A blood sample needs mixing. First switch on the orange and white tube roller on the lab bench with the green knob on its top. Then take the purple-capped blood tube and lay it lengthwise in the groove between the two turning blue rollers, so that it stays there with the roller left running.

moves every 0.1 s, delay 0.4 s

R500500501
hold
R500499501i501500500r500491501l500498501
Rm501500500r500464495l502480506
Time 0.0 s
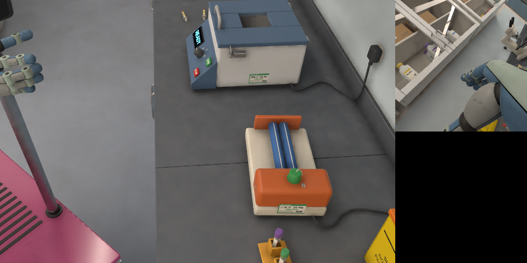C544 R440580377591485538537488408080t513490603i518589604m503590605r489590602l476588586e305623331

Ri502500500m502500500r502446473l505455497
Rr502456456l506448473
Rl504467460
hold
Rl500500488
Rt500501500i500499500m500499500r500501496l500501496
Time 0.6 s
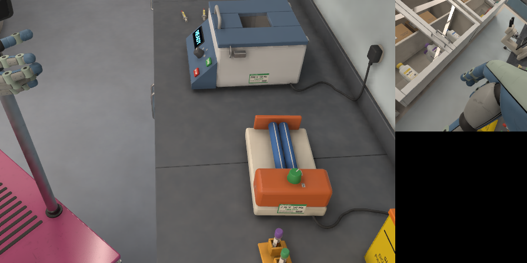C544 R440580377591485538537488408080t513490603i519589604m505590605r490543588l479554589e305623331

R505501502499500501500t500509501i500488501m500491500r500501496
R512504503498499503500t500511501i500485501m500488500
R523509505496498506500t500515501i500487500m500488500
R533513507494497509500t500508500i500496500m500489500
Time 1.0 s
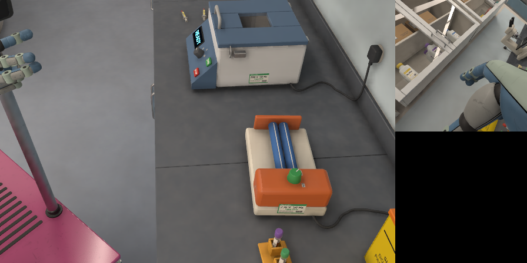C544 R440580377591485538537488408080t513490603i520589604m505589605r491533559l482532552e305623331

R542516509493497512500t500506500i500497500m500495500
R546518509492497512500t500501500i500499500m500499500
R547519510492496512500t500512500i500493500m500496500r500500499l500500499
R547519509492496512500t500503500i500499500m500499500r501500500
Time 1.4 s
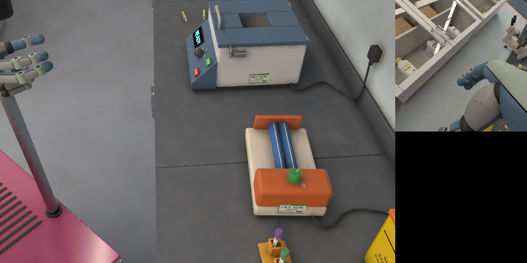C544 R449583379591495541540486409057t513504605i520573605m505575605r491534556l482533550e311618331

R547520508492496511500t500513499i500494500m500493499r500500499
R547520507492496511500t500496500i500502500m501500500r500500501l501500500
R547521506492495511500m500501500
R547522506492495511500
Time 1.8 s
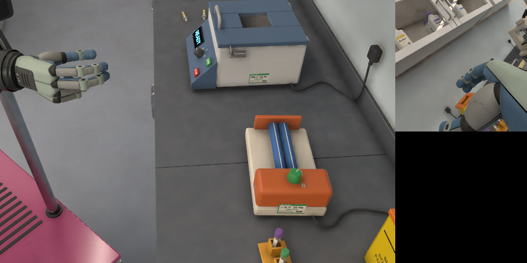C544 R469592383588516545548483414046t513512605i520569605m505571605r492534555l482533550e327608333

R546522506492495510500
R546522505492495510500
R546523504492494510500
R545524503493494511500
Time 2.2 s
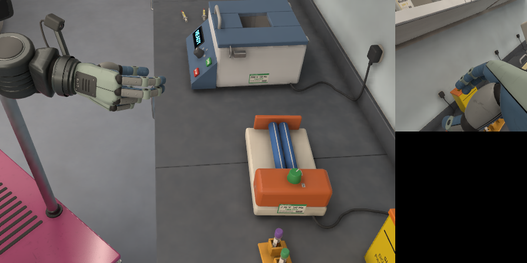C544 R487601386581533548555482419048t513510605i520570605m505571605r492534556l482533550e345601337

R545525501493494511500
R545526500492493511500
R543527498492492511500
R541528496493491511500
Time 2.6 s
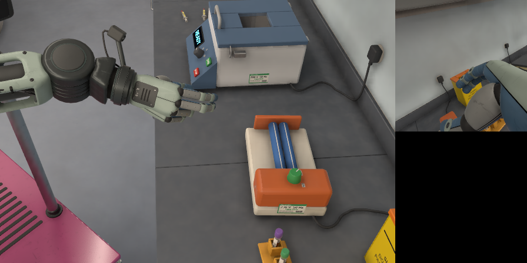C544 R510613388569553549566482427050t513508605i520571605m505571605r492534556l482533550e364597342

R531523496495493508500
R516513498498495504500
R506505499499497502500
R503504499499499502500
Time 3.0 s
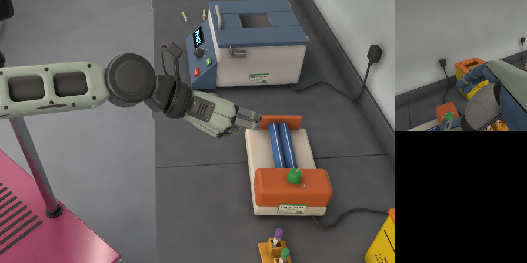C544 R526624388555568549575486435050t513508605i520571605m505571605r492534556l482533550e383597351

R504505499499499502500
R504504499
R504504499499499501500
R503504499499498502500
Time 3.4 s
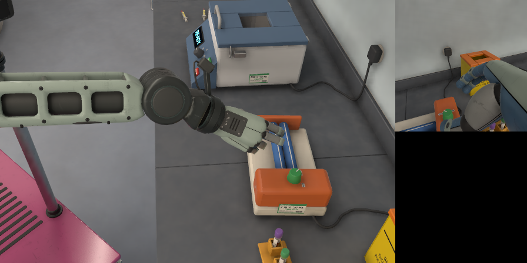C544 R533630387547573550580489441050t513508605i520571605m505571605r492534556l482533550e389597354

R504505499e507501496
R504505499499499501500e508501492
R505505497499499502500e509501490
R505504498500498502500e509501490
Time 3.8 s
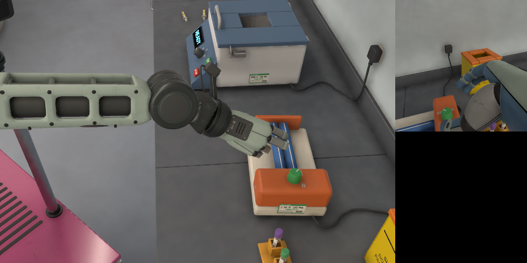C544 R536633386544575550582490443050t513508605i520571605m505571605r492534556l482533550e391597355

R504504498500498502500e508501491
R504504498500498501500
R504504500499498501500
R505507499499497502500e510502493
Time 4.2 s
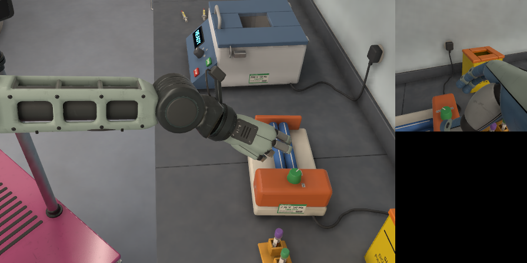C544 R538635386541576550583491444050t513508605i520571605m505571605r492534556l482533550e394598352

R509513496499496504500e516503485
R512519492499495505500e522505480
R512521494499494505500e523506480
R510518494499494504500e521507481
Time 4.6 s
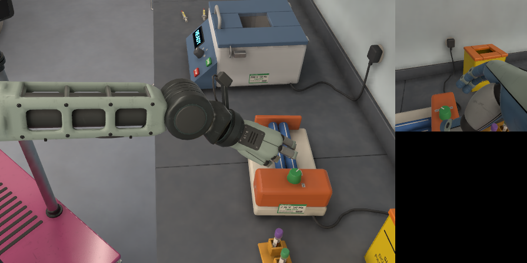C544 R539637385539577550584492447050t513508605i520571605m505571605r492534556l482533550e398598349

R509516495499495504500e518506483
R505509497500497502500
hold
hold
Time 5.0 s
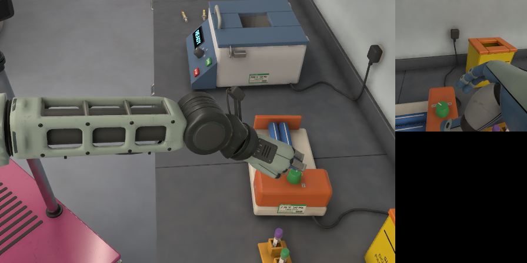C544 R545646383528581552589498455050t513508605i520571605m505571605r492534556l482533550e407601341

hold
hold
hold
R498499501
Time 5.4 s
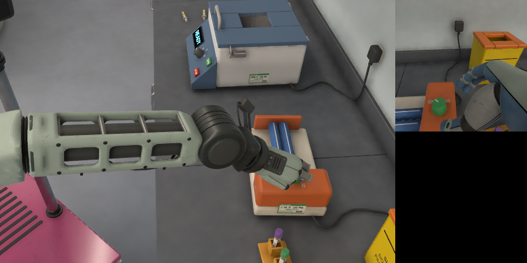C544 R546649382525581552590500457050t513508605i520571605m505571605r492534556l482533550e410602339

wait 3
R504504503t500505500i500495500m500495500
R508510506e514506492
R511517509t500500499i500499500m500498500e520508488
R513519510t500511498i500495499m500495499r500500499e523510488
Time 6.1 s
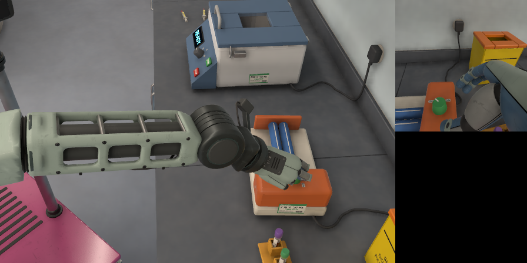C544 R546649382525581552590500457050t513508605i520571605m505571605r492534556l482533550e410602339

R511519512t500501500i500499500m500499500e521509491
R508516511500499500500t501512499i500493500m500494499l500500499e517508494
R505513510t500496501i500501501m500501501l500499500e513506496
R504512508500500500500i500501500e510505499
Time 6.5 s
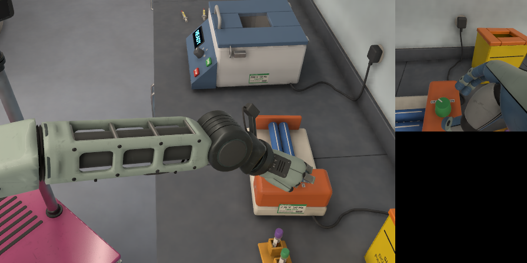C544 R552657386525582552590500457038t513515604i520565605m505566605r492534556l482533550e417605335

R501506505i500503500l500500501e505502501
R499501502m500501500
hold
hold
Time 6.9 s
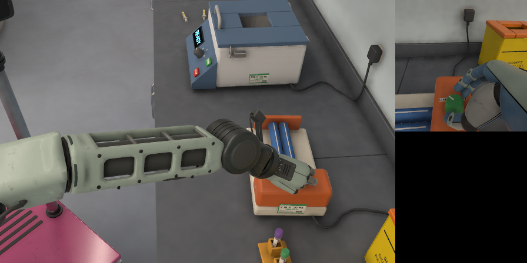C544 R554663389524582552591500458038t513514605i520565605m505565606r492533555l482532550e423608333

Rt500505500i500496500m500495500
Rt500506500i500495500
Ri500495500m500495500
Rt500505500i500495500m500495500
Rt500505500i500495500m500494500
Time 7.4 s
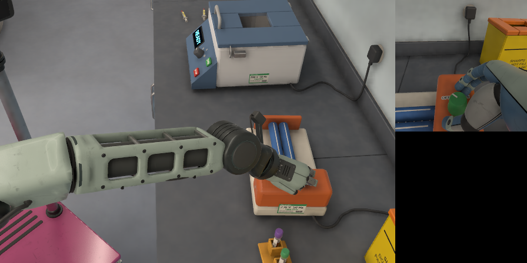C544 R554663389525582552591500458040t513513605i520566605m505566605r492533555l482533550e424608333

Rt500505500i500495500m500499500
Rt500505500i500500499
Rt500505500i500501500
Rt500500499i500498499m500498499
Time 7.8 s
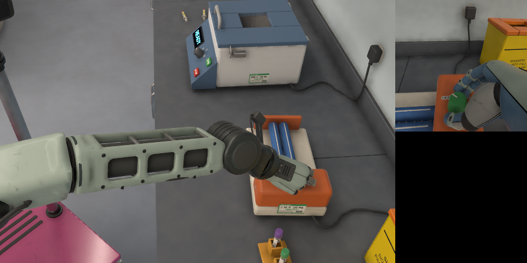C544 R554663389525582552591500457027t513520605i520559606m505560606r492533555l482533550e424608333

Rt500506498i499493499m500494498l500500499
Rt501512496i499490498m500491497r500500498l500500498
Rt501517494i499489497m500489496
Rm500490497r500500497l501500498
R498499501500504500500t502516495l501501498
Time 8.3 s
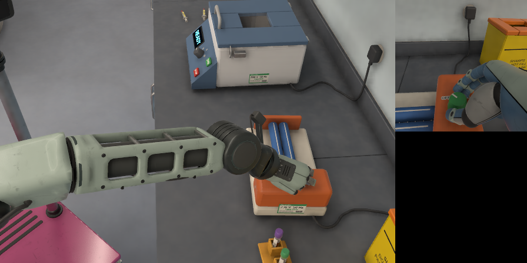C544 R554663389525582552591500458022t513524604i520558605m505560605r492534555l482533550e424608333

R498498501500508500500r500500498
R498498502500512500500r500500498l500500498
R498499502499516500500r500500498l500500498
R497499502499518500500
R497498502500519500500r500500498l500500498
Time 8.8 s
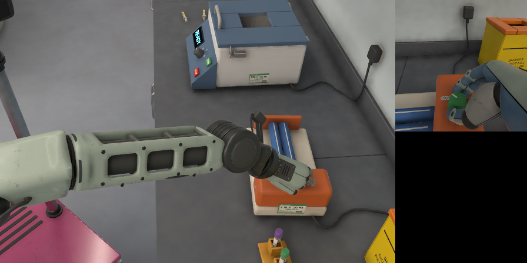C544 R554663389527582551588500452020t513525604i521557605m506559605r492534552l482534547e423607336

R498498502500519500500
R498498503500519500500
R498498503500519500500
R498498502500519499500i498490498r500501499l500501499
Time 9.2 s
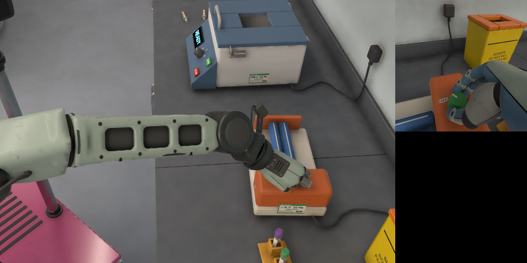C544 R554663389540582541571500429020t513525604i521557605m506559605r492533549l482534545e421606346

R497498503499518499500
R497498503499519500500
R498498503500519500500
R498498503500518500500i498489497r499501499
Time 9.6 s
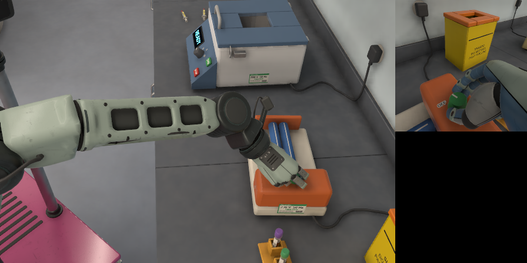C544 R554663390549582530552500415020t513525604i521557605m506559605r492534548l482534544e424607352

R498498503500518500500
R498498503500519500500
R498498503500519500500
R499498503500518499500
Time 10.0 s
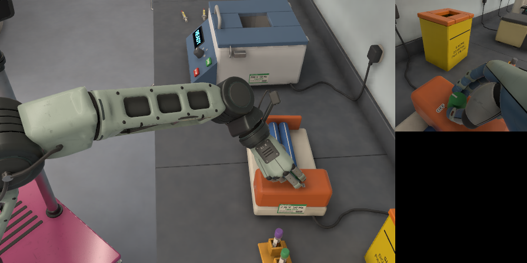C544 R554663390555582515527500404020t513525604i521558606m506559606r492534548l482535543e429610357

R499498503500518499500
R498498503500519500500
R498498503500519500500
R499498503500518500500
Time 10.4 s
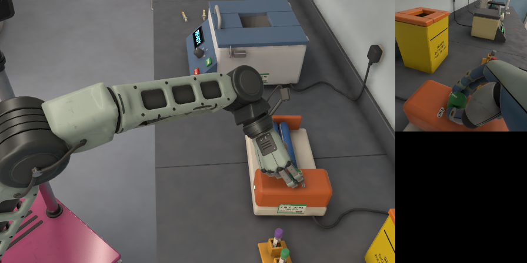C544 R554663390558582500500500400020t513525604i521557606m506559606r491535547l482535543e437614363

R499498503500518500500
R499498503500518500500
R498498503500515500500
R498498503500510500500
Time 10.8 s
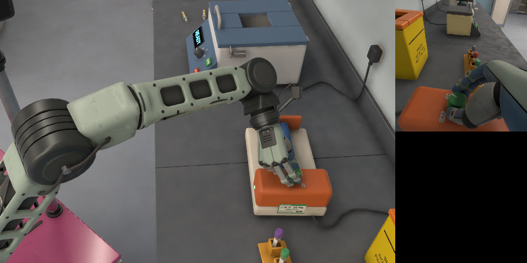C544 R554663390555582483469500405020t513525604i521557606m506559606r491535547l482535543e445621369

R498498502500505500500
hold
hold
hold
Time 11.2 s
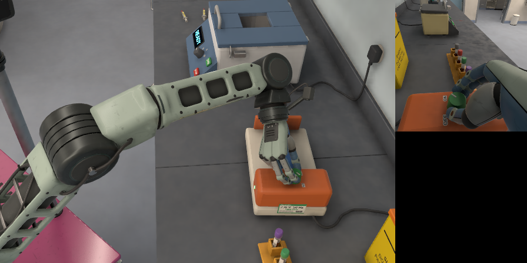C544 R555663390551582473453500412020t513525604i521558606m506559606r491535547l482535543e452628374

hold
hold
hold
hold
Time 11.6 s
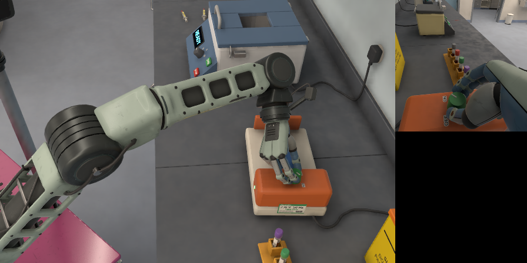C544 R555663390550582472451500413020t513525604i521558606m506559606r491535547l482535543e452628375

hold
Rt503515495r500501500
hold
hold
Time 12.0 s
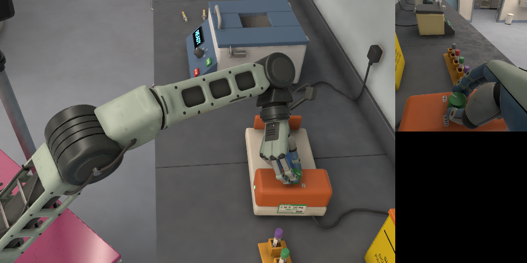C544 R555663390550582472451500413020t513525604i521558606m506559606r491535547l482535543e452628375

hold
hold
hold
hold
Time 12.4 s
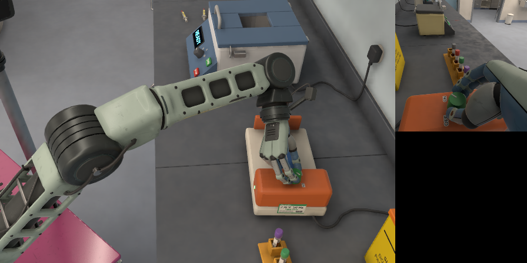C544 R555663390550582472451500413020t513525604i521557606m506559606r491536547l482535543e452628375

hold
hold
hold
hold
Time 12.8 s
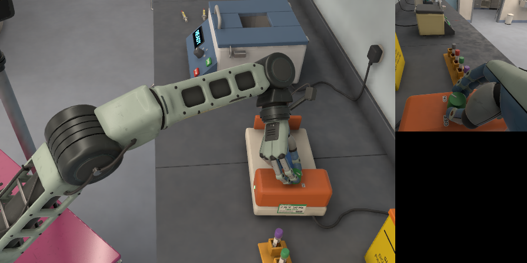C544 R555663390550582472451500413020t513525604i521557606m506559606r491536547l482535543e452628375

hold
hold
hold
hold
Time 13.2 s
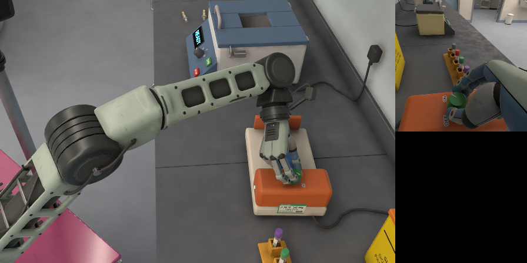C544 R555663390550582472451500413020t514525604i521557606m506559606r491536547l482535543e452628375

hold
hold
hold
hold
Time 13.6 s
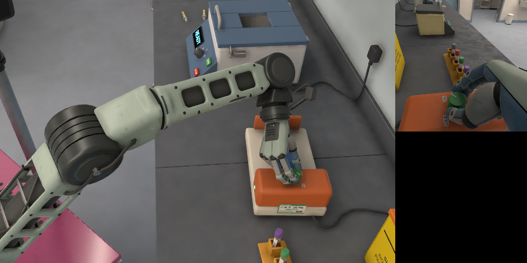C544 R555663390550582472451500413020t514525604i521557606m506559606r491536547l482535543e452628375

hold
hold
hold
hold
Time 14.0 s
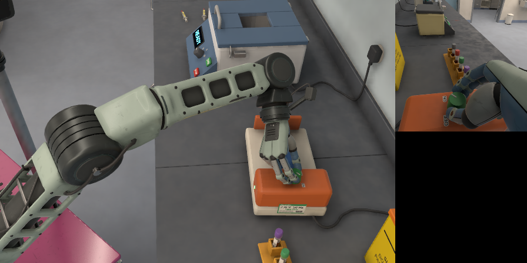C544 R555663390550582472451500413020t513525604i521557606m506559606r491536547l482535543e452628375

hold
hold
hold
hold
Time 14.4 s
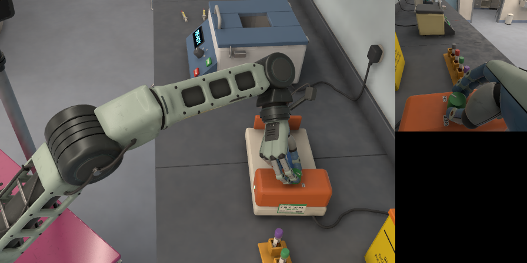C544 R555663390550582472451500413020t514525604i521557606m506559606r491536547l482535543e452628375

hold
hold
hold
Rt502510498i498492498m499494498
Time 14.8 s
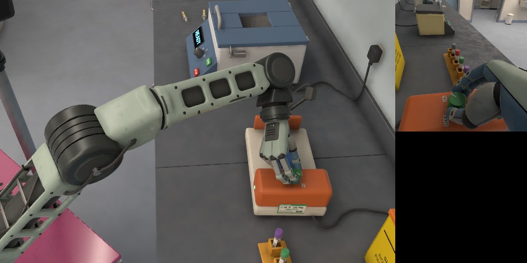C544 R555663390550582472451500413020t513525604i521557606m506559606r491536547l482535543e452628375

Rt500502500i500498500m500498500
Rt500499500i500501500m500501500
Rt500498500i500502500m500503500
Rt500497499i500503499m500503499
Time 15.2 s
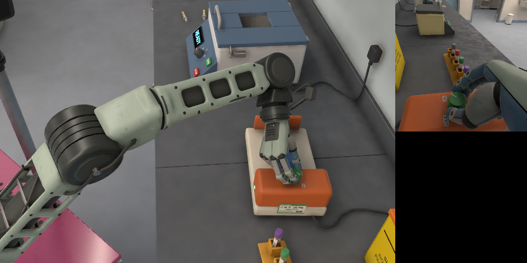C544 R555663390550582472451500413021t513525604i521558606m506559606r491536547l482535543e452628375

Rt500494500i500505500m500505500r500500501l500500501
Rt500491500i499507499m500505500r500500503
R499499500i499504500m500503500r500499503l501499504
Rr500498505l500499503
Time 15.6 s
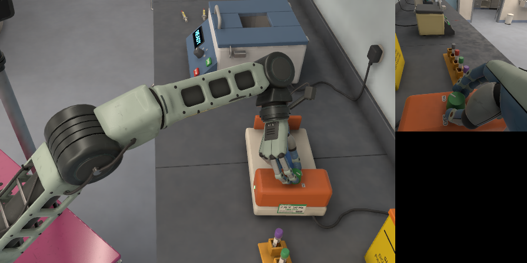C544 R554663390550582472451500413026t513523604i521561606m506562606r491536547l482535543e452628375

Rt499498500r500499504
R498496500i500499500r500500503l501499503
R497489501500498499500r500500502
R494481500499494498500r500500502l501499502
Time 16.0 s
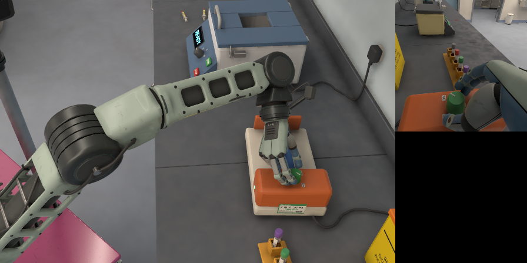C544 R554663390550582472451500413039t513514604i520566605m506566606r491535551l482534546e452628375

R489472494499490497500l500500501
R483471485499488496500l500500501
R475482471499486495500
R470495460499485495500e440459469
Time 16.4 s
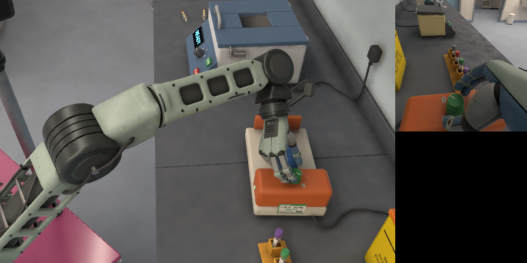C544 R553659391552581474455500411039t512513604i520565605m506566606r491534554l482533549e450626374

R468502455499485495500
R470508458499486496500
R473518463499486496500
R478524471499487496500
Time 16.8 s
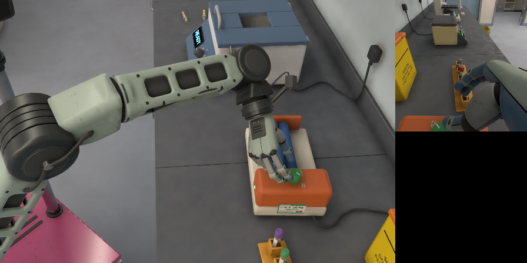C544 R545652379562577484474501403039t512513604i520565605m506566606r491534555l482533550e430610363

R485522481500491497500
R492515489500495499500
R496507496
hold
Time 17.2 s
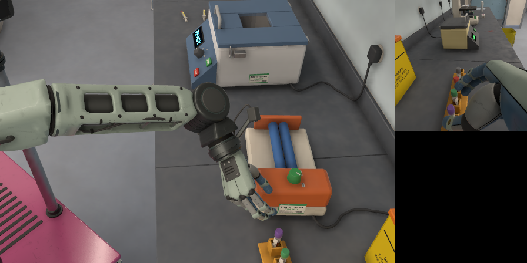C544 R534660363570571497496500400039t512513604i520565605m506566606r491534555l482533550e408601354

R499499501500500500500
hold
R499499500
hold
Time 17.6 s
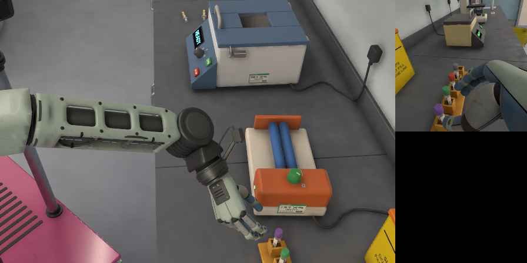C544 R532663361570571499499500400039t512513604i520565605m506566606r491534555l482533550e405600353

hold
hold
hold
hold
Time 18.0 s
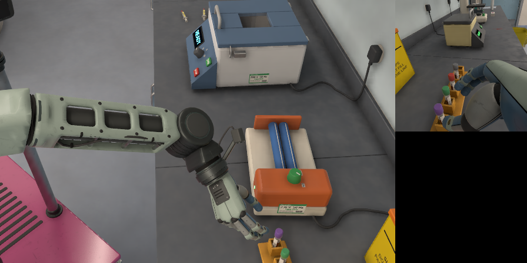C544 R532663361570571500499500400039t512513604i520565605m506566606r491534555l482533550e405600353

hold
R504503500t500503500i500496500m500496500
R509508499t500505500i500495500m500494500
R512511499i500495500
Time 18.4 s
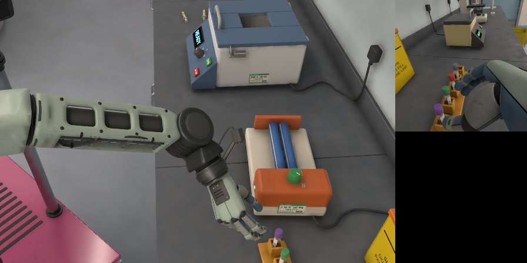C544 R532663361570571500499500400039t512513604i520565605m506566606r491534555l482533550e405600353

R512511499i499498500m499498500
R511512499t501509499i499495499m499496499r500500499l500500499
R511511500t500501500i500498500m500498500r500499500l500500501
R510509500i501500500m501500500
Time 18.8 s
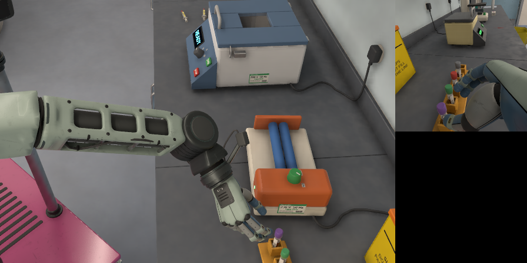C544 R536666361570571500499500400031t512517604i520561605m506561606r491534555l482533550e409601353

R508508500i500502500m500501500r500500501l500500501
R504504500m500501500
R501501501
hold
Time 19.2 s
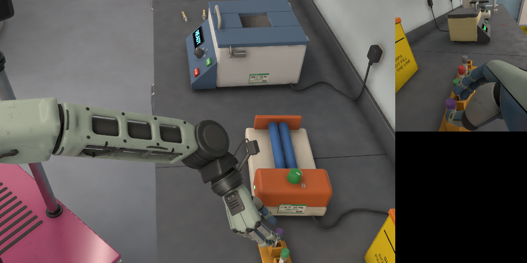C544 R541672360570571499499500400025t513521604i520558605m505559605r491533555l482532550e416603353

hold
hold
hold
hold
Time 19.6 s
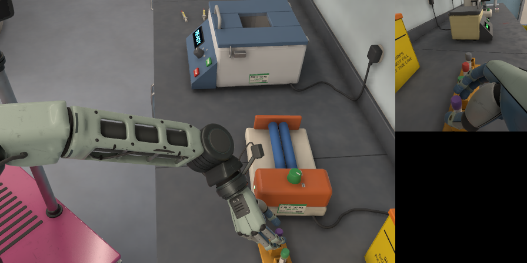C544 R543673360570571499499500400028t513519604i520560605m505559605r491534556l482532550e417604354

hold
hold
hold
hold
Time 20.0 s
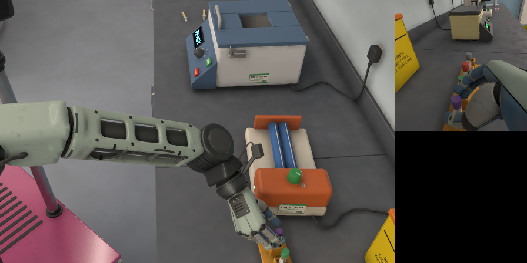C544 R543673360570571499499500400028t513519604i520560605m505559605r491534556l482532550e417604353

Rt500502500i500499500m500498500
Rt500505500i500496500m500495500
Rm500495500
Rt500504500i500496500m500495500
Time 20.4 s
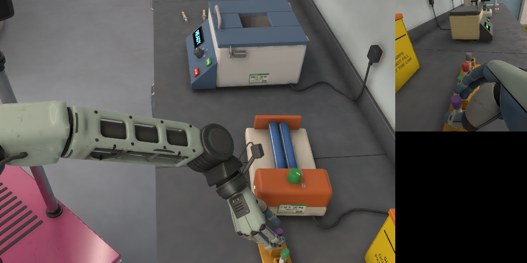C544 R543673360570571499499500400028t513519604i520560605m505559605r491534556l482532550e417604353

Rt500504500i500496500m500495500
Ri500496500m500495500
Rt500504500i500496500m500495500
Rt500504500i500496500m500495500
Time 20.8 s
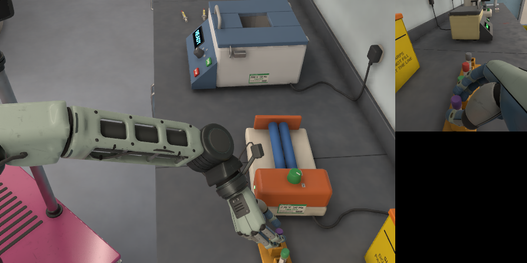C544 R543673360570571499499500400018t513524604i520556605m505554605r491534556l482532550e417604353

Rt500504500i500496500m500495500
Rt500501500i501500500m500499500
Rt500506498i500499499m500497498r500500499l501500499
Rt501511496i499497498m499495496r500500497l501500498
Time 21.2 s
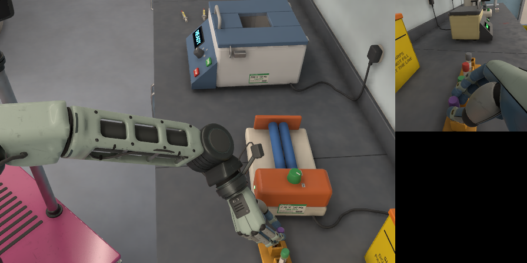C544 R543673360570571499499500400010t513527605i520551605m505549606r491534556l482532550e417604353

Rt501513495i499495498m499494496
R499493500t501511496m499493496l501500498
R499484500i499495499r500500498l501500498
R499476500m500492497r500500498
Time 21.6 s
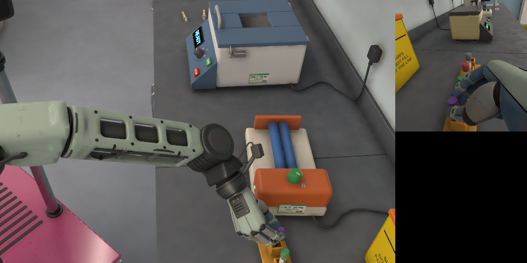C544 R543673360570571499499500400009t513528604i520551605m506549606r492534555l482533550e417604353

R499472500499499500500r500500498l500500498
R499469500496496503500
R500467501492493507500r500500498l500500498
R500466501490490509500
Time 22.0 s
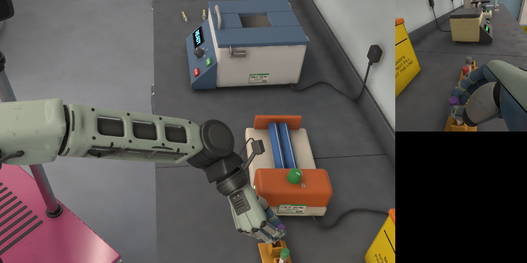C544 R543667360570571500499500400008t512529604i520551605m505549605r492534552l483533547e415603353

R501466502489489510500
R501467505488489510500i499494498r500501498l500501499
R502472510488489510500
R503479516488489510500
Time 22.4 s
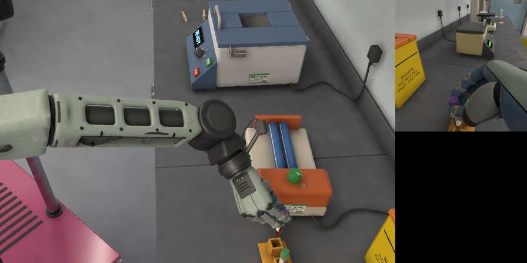C544 R542654360564577499509491401008t513529604i520551605m506549606r492534550l482533545e412602353

R504486521488489510500
R506493527488488510500t502511497r500501499l500501499
R506497533488488510500
R507500535488489510500
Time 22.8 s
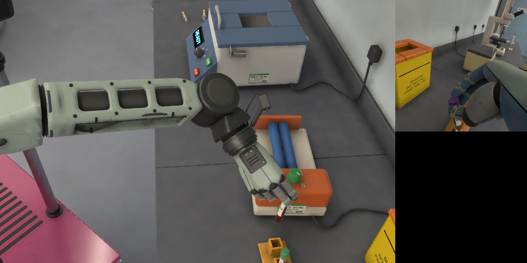C544 R543643364552585494528476407008t513528604i519551605m506548606r492534548l482534544e413602353

R507502537489489510500
R507503536489489510500
R506503537488489510500
R506503537488489510500
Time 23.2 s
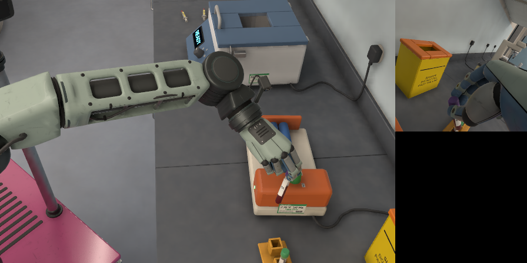C544 R546642377540590486548466419008t513528604i519551605m506548606r492535547l482535543e419605356

R507502536488488510500
R507503535488489510500
R506503536488489510500
R506506535489489510500
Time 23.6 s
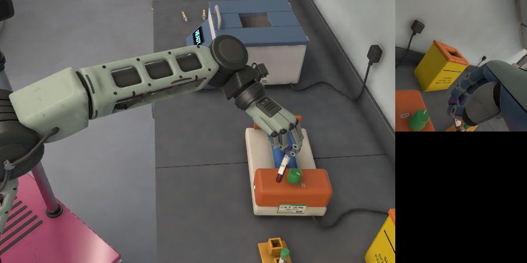C544 R549644394528592474568462437008t513528604i519551605m506548606r492535547l482535543e428609362

R505508533489489510500e516514521
R505511531488489510500
R504513530488488510500
R505517528488488510500
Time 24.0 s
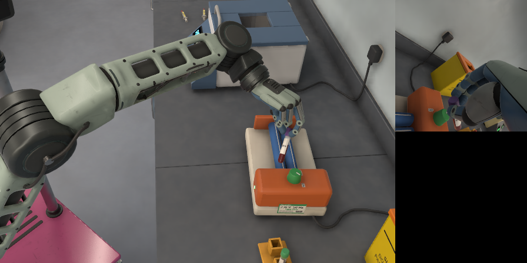C544 R551646409520590462582464457008t513528604i519551605m506548606r492535547l482535543e437616369

R504520527489489510500
R503523523489489510500
R502523520489490509500
R502520516491492508500
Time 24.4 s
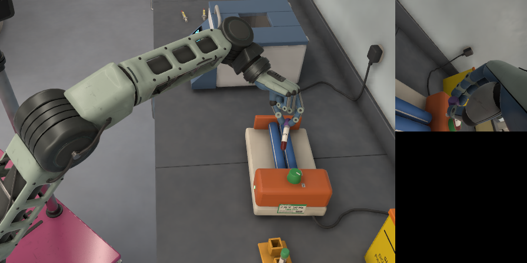C544 R553653421514585449593471478008t513528604i519551605m506548606r492535547l482535543e444622378

R501515511494494506500
R499507506497496503500
R499501502t500511497m499492496r499501499
hold
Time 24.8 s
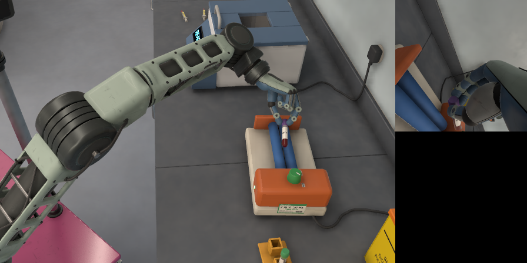C544 R555662429511578438598482495008t513528604i519551605m506548606r492535547l482535543e449628384

hold
hold
hold
hold
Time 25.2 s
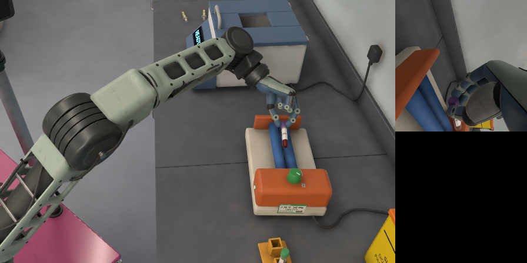C544 R555663430511577437599483497008t513528604i519551605m505548606r491536547l482535543e450629384

R498498499
hold
R498498499
hold
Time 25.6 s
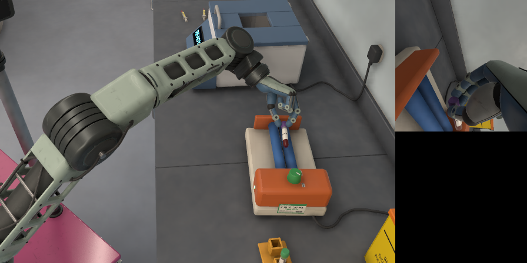C544 R555663430511577437599483497008t512528604i519551605m505548606r491536547l482535543e450629384

hold
hold
hold
hold
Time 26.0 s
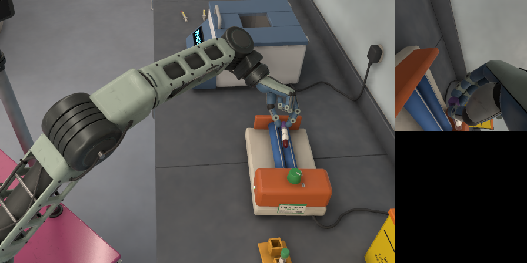C544 R555663430511577437599483497008t512528604i519551605m505548606r491536547l482535543e449629384

hold
hold
hold
hold
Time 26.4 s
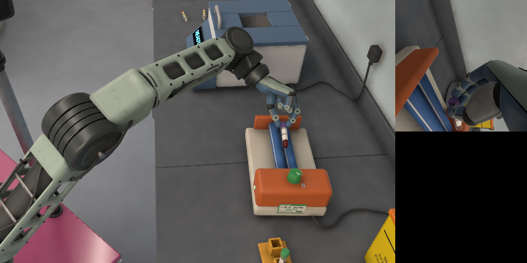C544 R555663430511577437599483497008t512528604i519551605m505548606r491536547l482535543e449629384

hold
hold
hold
hold
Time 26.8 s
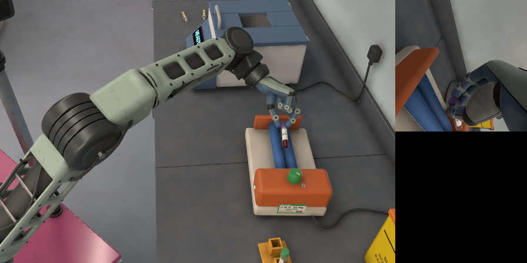C544 R555663430511577437599483497008t512528604i519551605m505548606r491536547l482535543e450629384

hold
hold
hold
hold
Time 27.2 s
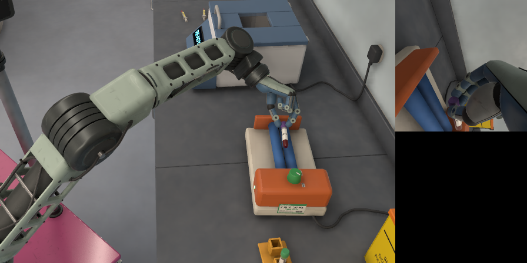C544 R555663430511577437599483497008t512528604i519551605m505548606r491536547l482535543e450629384

hold
hold
hold
hold
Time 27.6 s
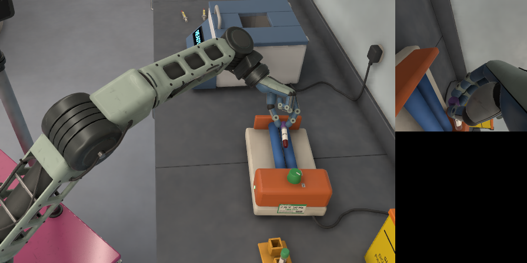C544 R555663430511577437599483497008t512528604i519551605m505548606r491536547l482535543e450629384

hold
hold
hold
hold
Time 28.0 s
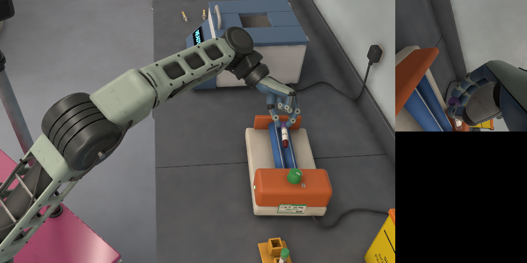C544 R555663430511577437599483497008t512528604i519551605m505548606r491536547l482535543e450629384

hold
hold
hold
hold
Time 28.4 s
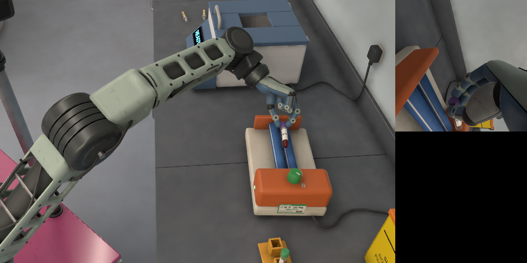C544 R555663430511577437599483497008t512528604i519551605m505548606r491536547l482535543e450629384

hold
hold
hold
hold
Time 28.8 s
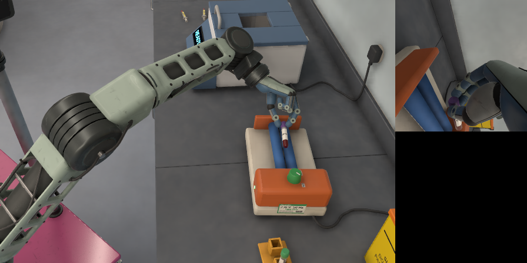C544 R555663430511577437599483497008t512528604i519551605m505548606r491536547l482535543e450629384

hold
hold
hold
hold
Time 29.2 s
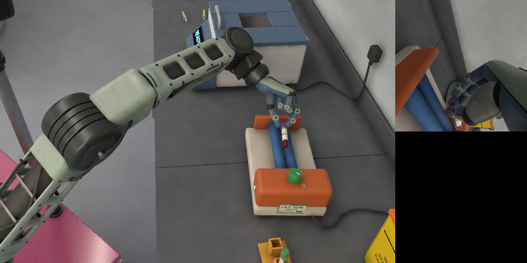C544 R555663430511577437599483497008t512528604i519551605m505548606r491536547l482535543e450629384

hold
hold
hold
hold
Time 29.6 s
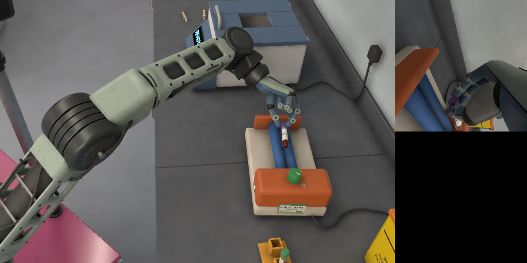C544 R555663430511577437599483497008t512528604i519551605m505548606r491536547l482535543e450629384

hold
hold
hold
hold
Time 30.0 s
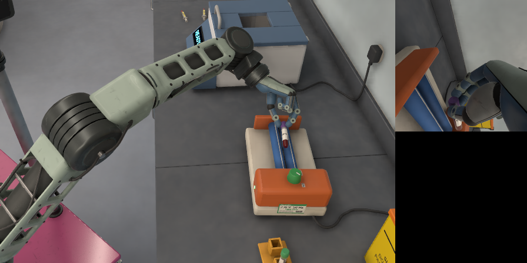C544 R555663430511577437599483497008t512528604i519551605m505548606r491536547l482535543e450629384

hold
R499502500
R498506500500498500500
R498509500
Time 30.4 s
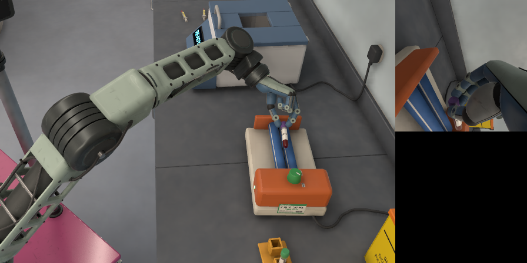C544 R555663430511577437599483497008t512528604i519551605m505548606r491536547l482535543e450629384

R497508500500498499500
R498509501500497499500
R498507500
R498504500500499500500
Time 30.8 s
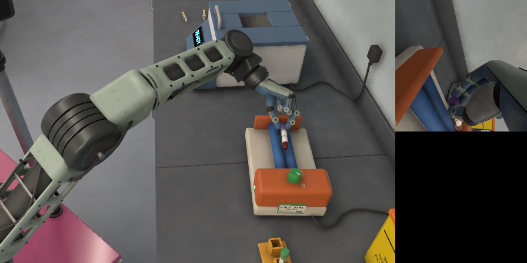C544 R555667430513577438599483499008t512528604i519551605m505548606r491536547l482535543e449629383

R499500500
hold
hold
hold
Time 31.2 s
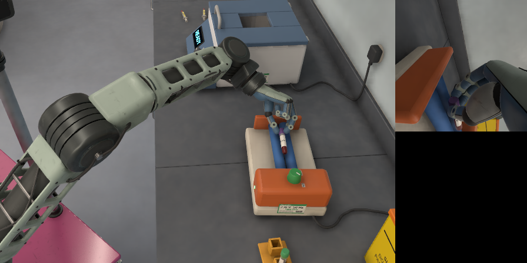C544 R554669430515577438598482502008t512528604i519551605m505548606r491536547l482535543e449628382

hold
hold
Rt500509497i500496498m500493496
Rt500504499i500498499m500497498
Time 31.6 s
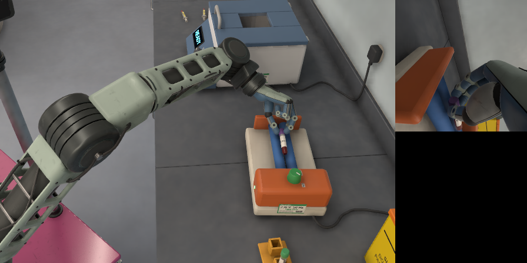C544 R555669430515577438598482502008t512528604i519551605m505548606r491536547l482535543e449628382

Rt500499500i500501500m500501500
Rt500498500i500502500m500502500
Rt500497500i500503500m500503500
Rt500496500i500504500m500505500
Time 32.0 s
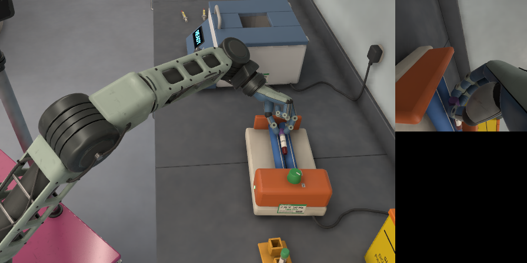C544 R555669430515577438598482502009t512527605i520551605m505548605r491536547l482535543e449628382

Rt500491500i500510501m500512500r500499503l500500501
Rt500483500i500518501m500519500l500499505
Rt500482500i500518500m500520500r500499506
Rr500499504l500499502
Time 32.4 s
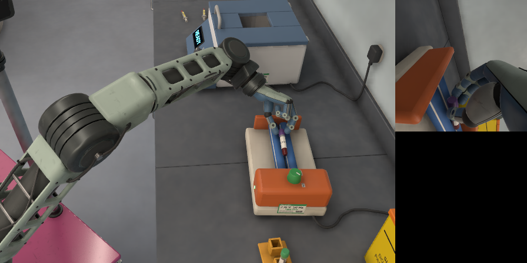C544 R555669430515577438598482502015t512525605i520554605m505552605r491536547l482535543e449628382

Rr500500503l500500501
Rr500500502l501500501
hold
Rl501500501
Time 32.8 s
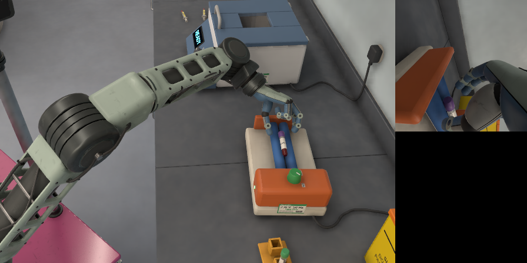C544 R555669430515577438598482502053t512507605i520573605m505573606r491534552l481534548e449628382

Rr500500501l500500501
hold
R499497500
R499492500r500499501
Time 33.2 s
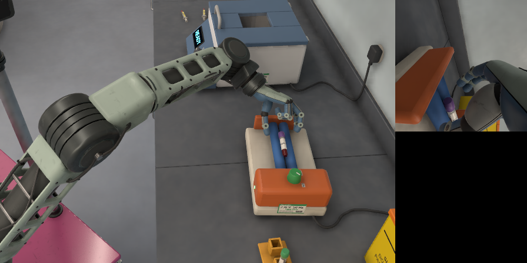C544 R555669430515577438598482502057t512504605i520574605m505575606r491534554l482533549e449628382

R498485500
R494476498
R488467495
R479463491
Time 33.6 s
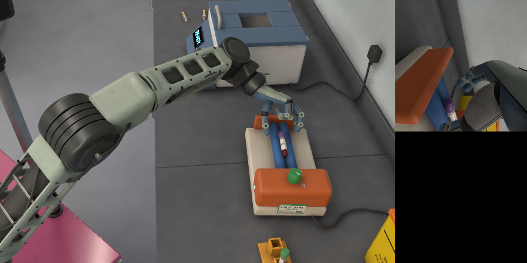C544 R555668430515577438598482502057t512504605i520574605m505575606r491534555l482533549e449628382

R471464488
R468467487
R470469488
R477476490
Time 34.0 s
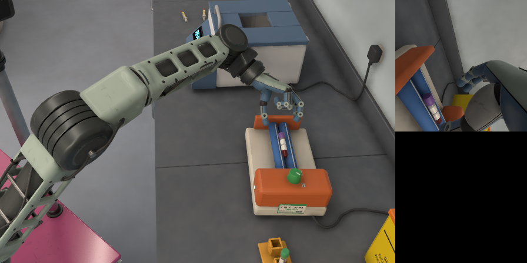C544 R548654427515577438598482502057t512504605i520574605m505575606r491534556l482533549e444623380

R484483493
R491491497
R496496499
hold
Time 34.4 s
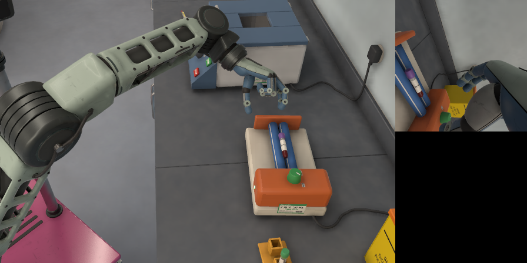C544 R538644423515577438598482502057t512504605i520574605m505575606r491534556l482533549e433614374

hold
hold
hold
hold
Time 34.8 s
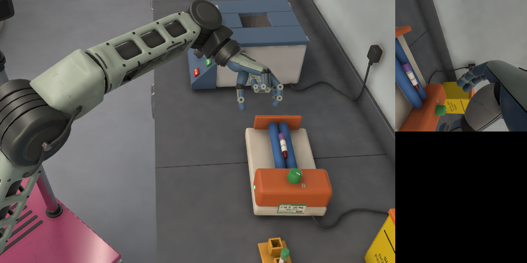C544 R536642422515577438598482502057t512504605i520574605m505575606r491534556l482533549e431613373

R499499501
hold
hold
hold
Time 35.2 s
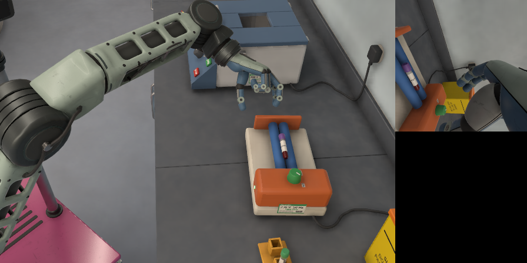C544 R536642422515577438598482502057t512504605i520574605m505575606r491534556l482533549e432613373

hold
hold
hold
hold
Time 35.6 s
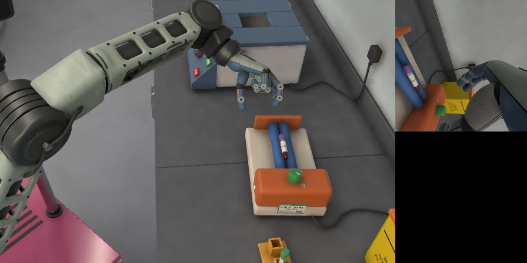C544 R536642422515577438598482502057t512504605i520574605m505575606r491534556l482533549e432613373

hold
hold
hold
hold
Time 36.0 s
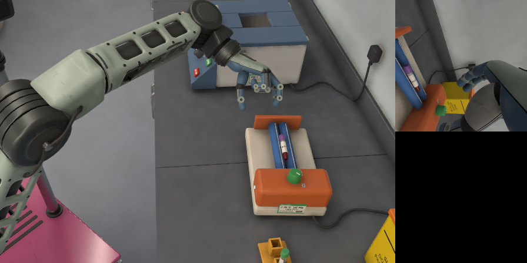C544 R536642422515577438598482502057t512504605i520574605m505575606r491534556l482533549e432613373

hold
hold
hold
hold
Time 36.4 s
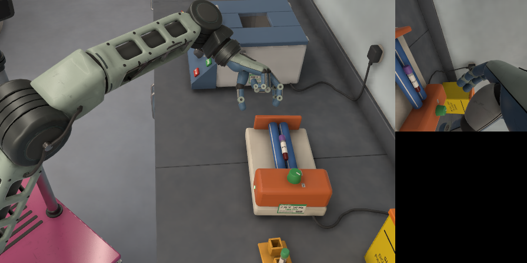C544 R536642422515577438598482502057t512504605i520574605m505575606r491534556l482533549e432613373

hold
hold
hold
hold
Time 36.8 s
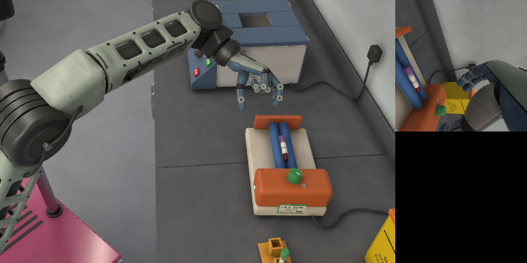C544 R536642422515577438598482502057t512504605i520574605m505575606r491534556l482533549e432613373

hold
hold
hold
hold
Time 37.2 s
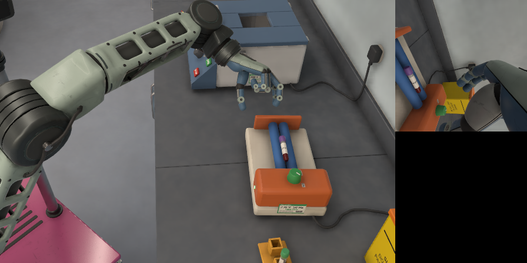C544 R536642422515577438598482502057t512504605i520574605m505575606r491534556l482533549e432613373

hold
hold
hold
hold
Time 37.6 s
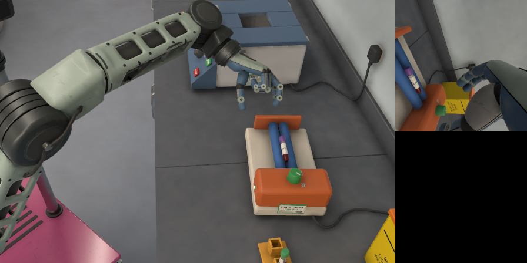C544 R536642422515577438598482502057t512504605i520574605m505575606r491534556l482533549e432613373

hold
hold
hold
hold
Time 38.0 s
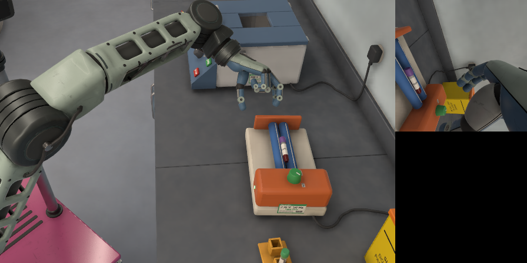C544 R536642422515577438598482502057t512504605i520574605m505575606r491534556l482533549e432613373

hold
hold
hold
hold
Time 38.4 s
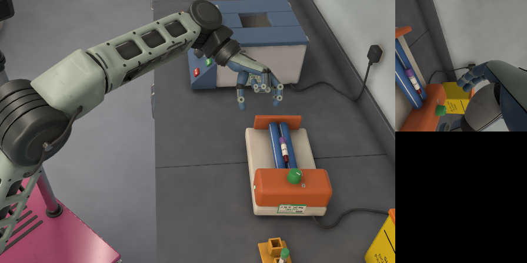C544 R536642422515577438598482502057t512504605i520574605m505575606r491534556l482533549e432613373

hold
hold
hold
hold
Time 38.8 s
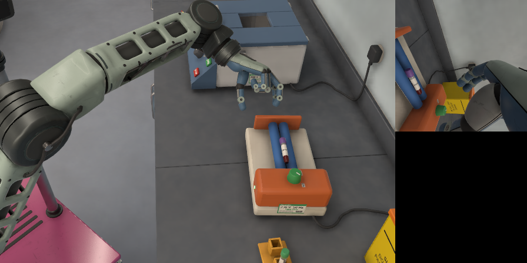C544 R536642422515577438598482502057t512504605i520574605m505575606r491534556l482533549e432613373

hold
hold
hold
hold
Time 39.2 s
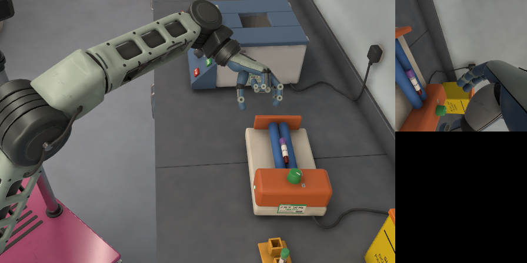C544 R536642422515577438598482502057t512504605i520574605m505575606r491534556l482533549e432613373

hold
hold
hold
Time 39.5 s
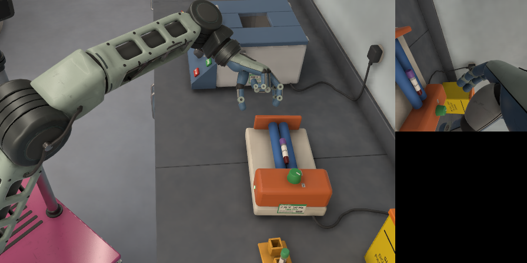C544 R536642422515577438598482502057t512504605i520574605m505575606r491534556l482533549e432613373

hold
hold
hold
hold
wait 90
done
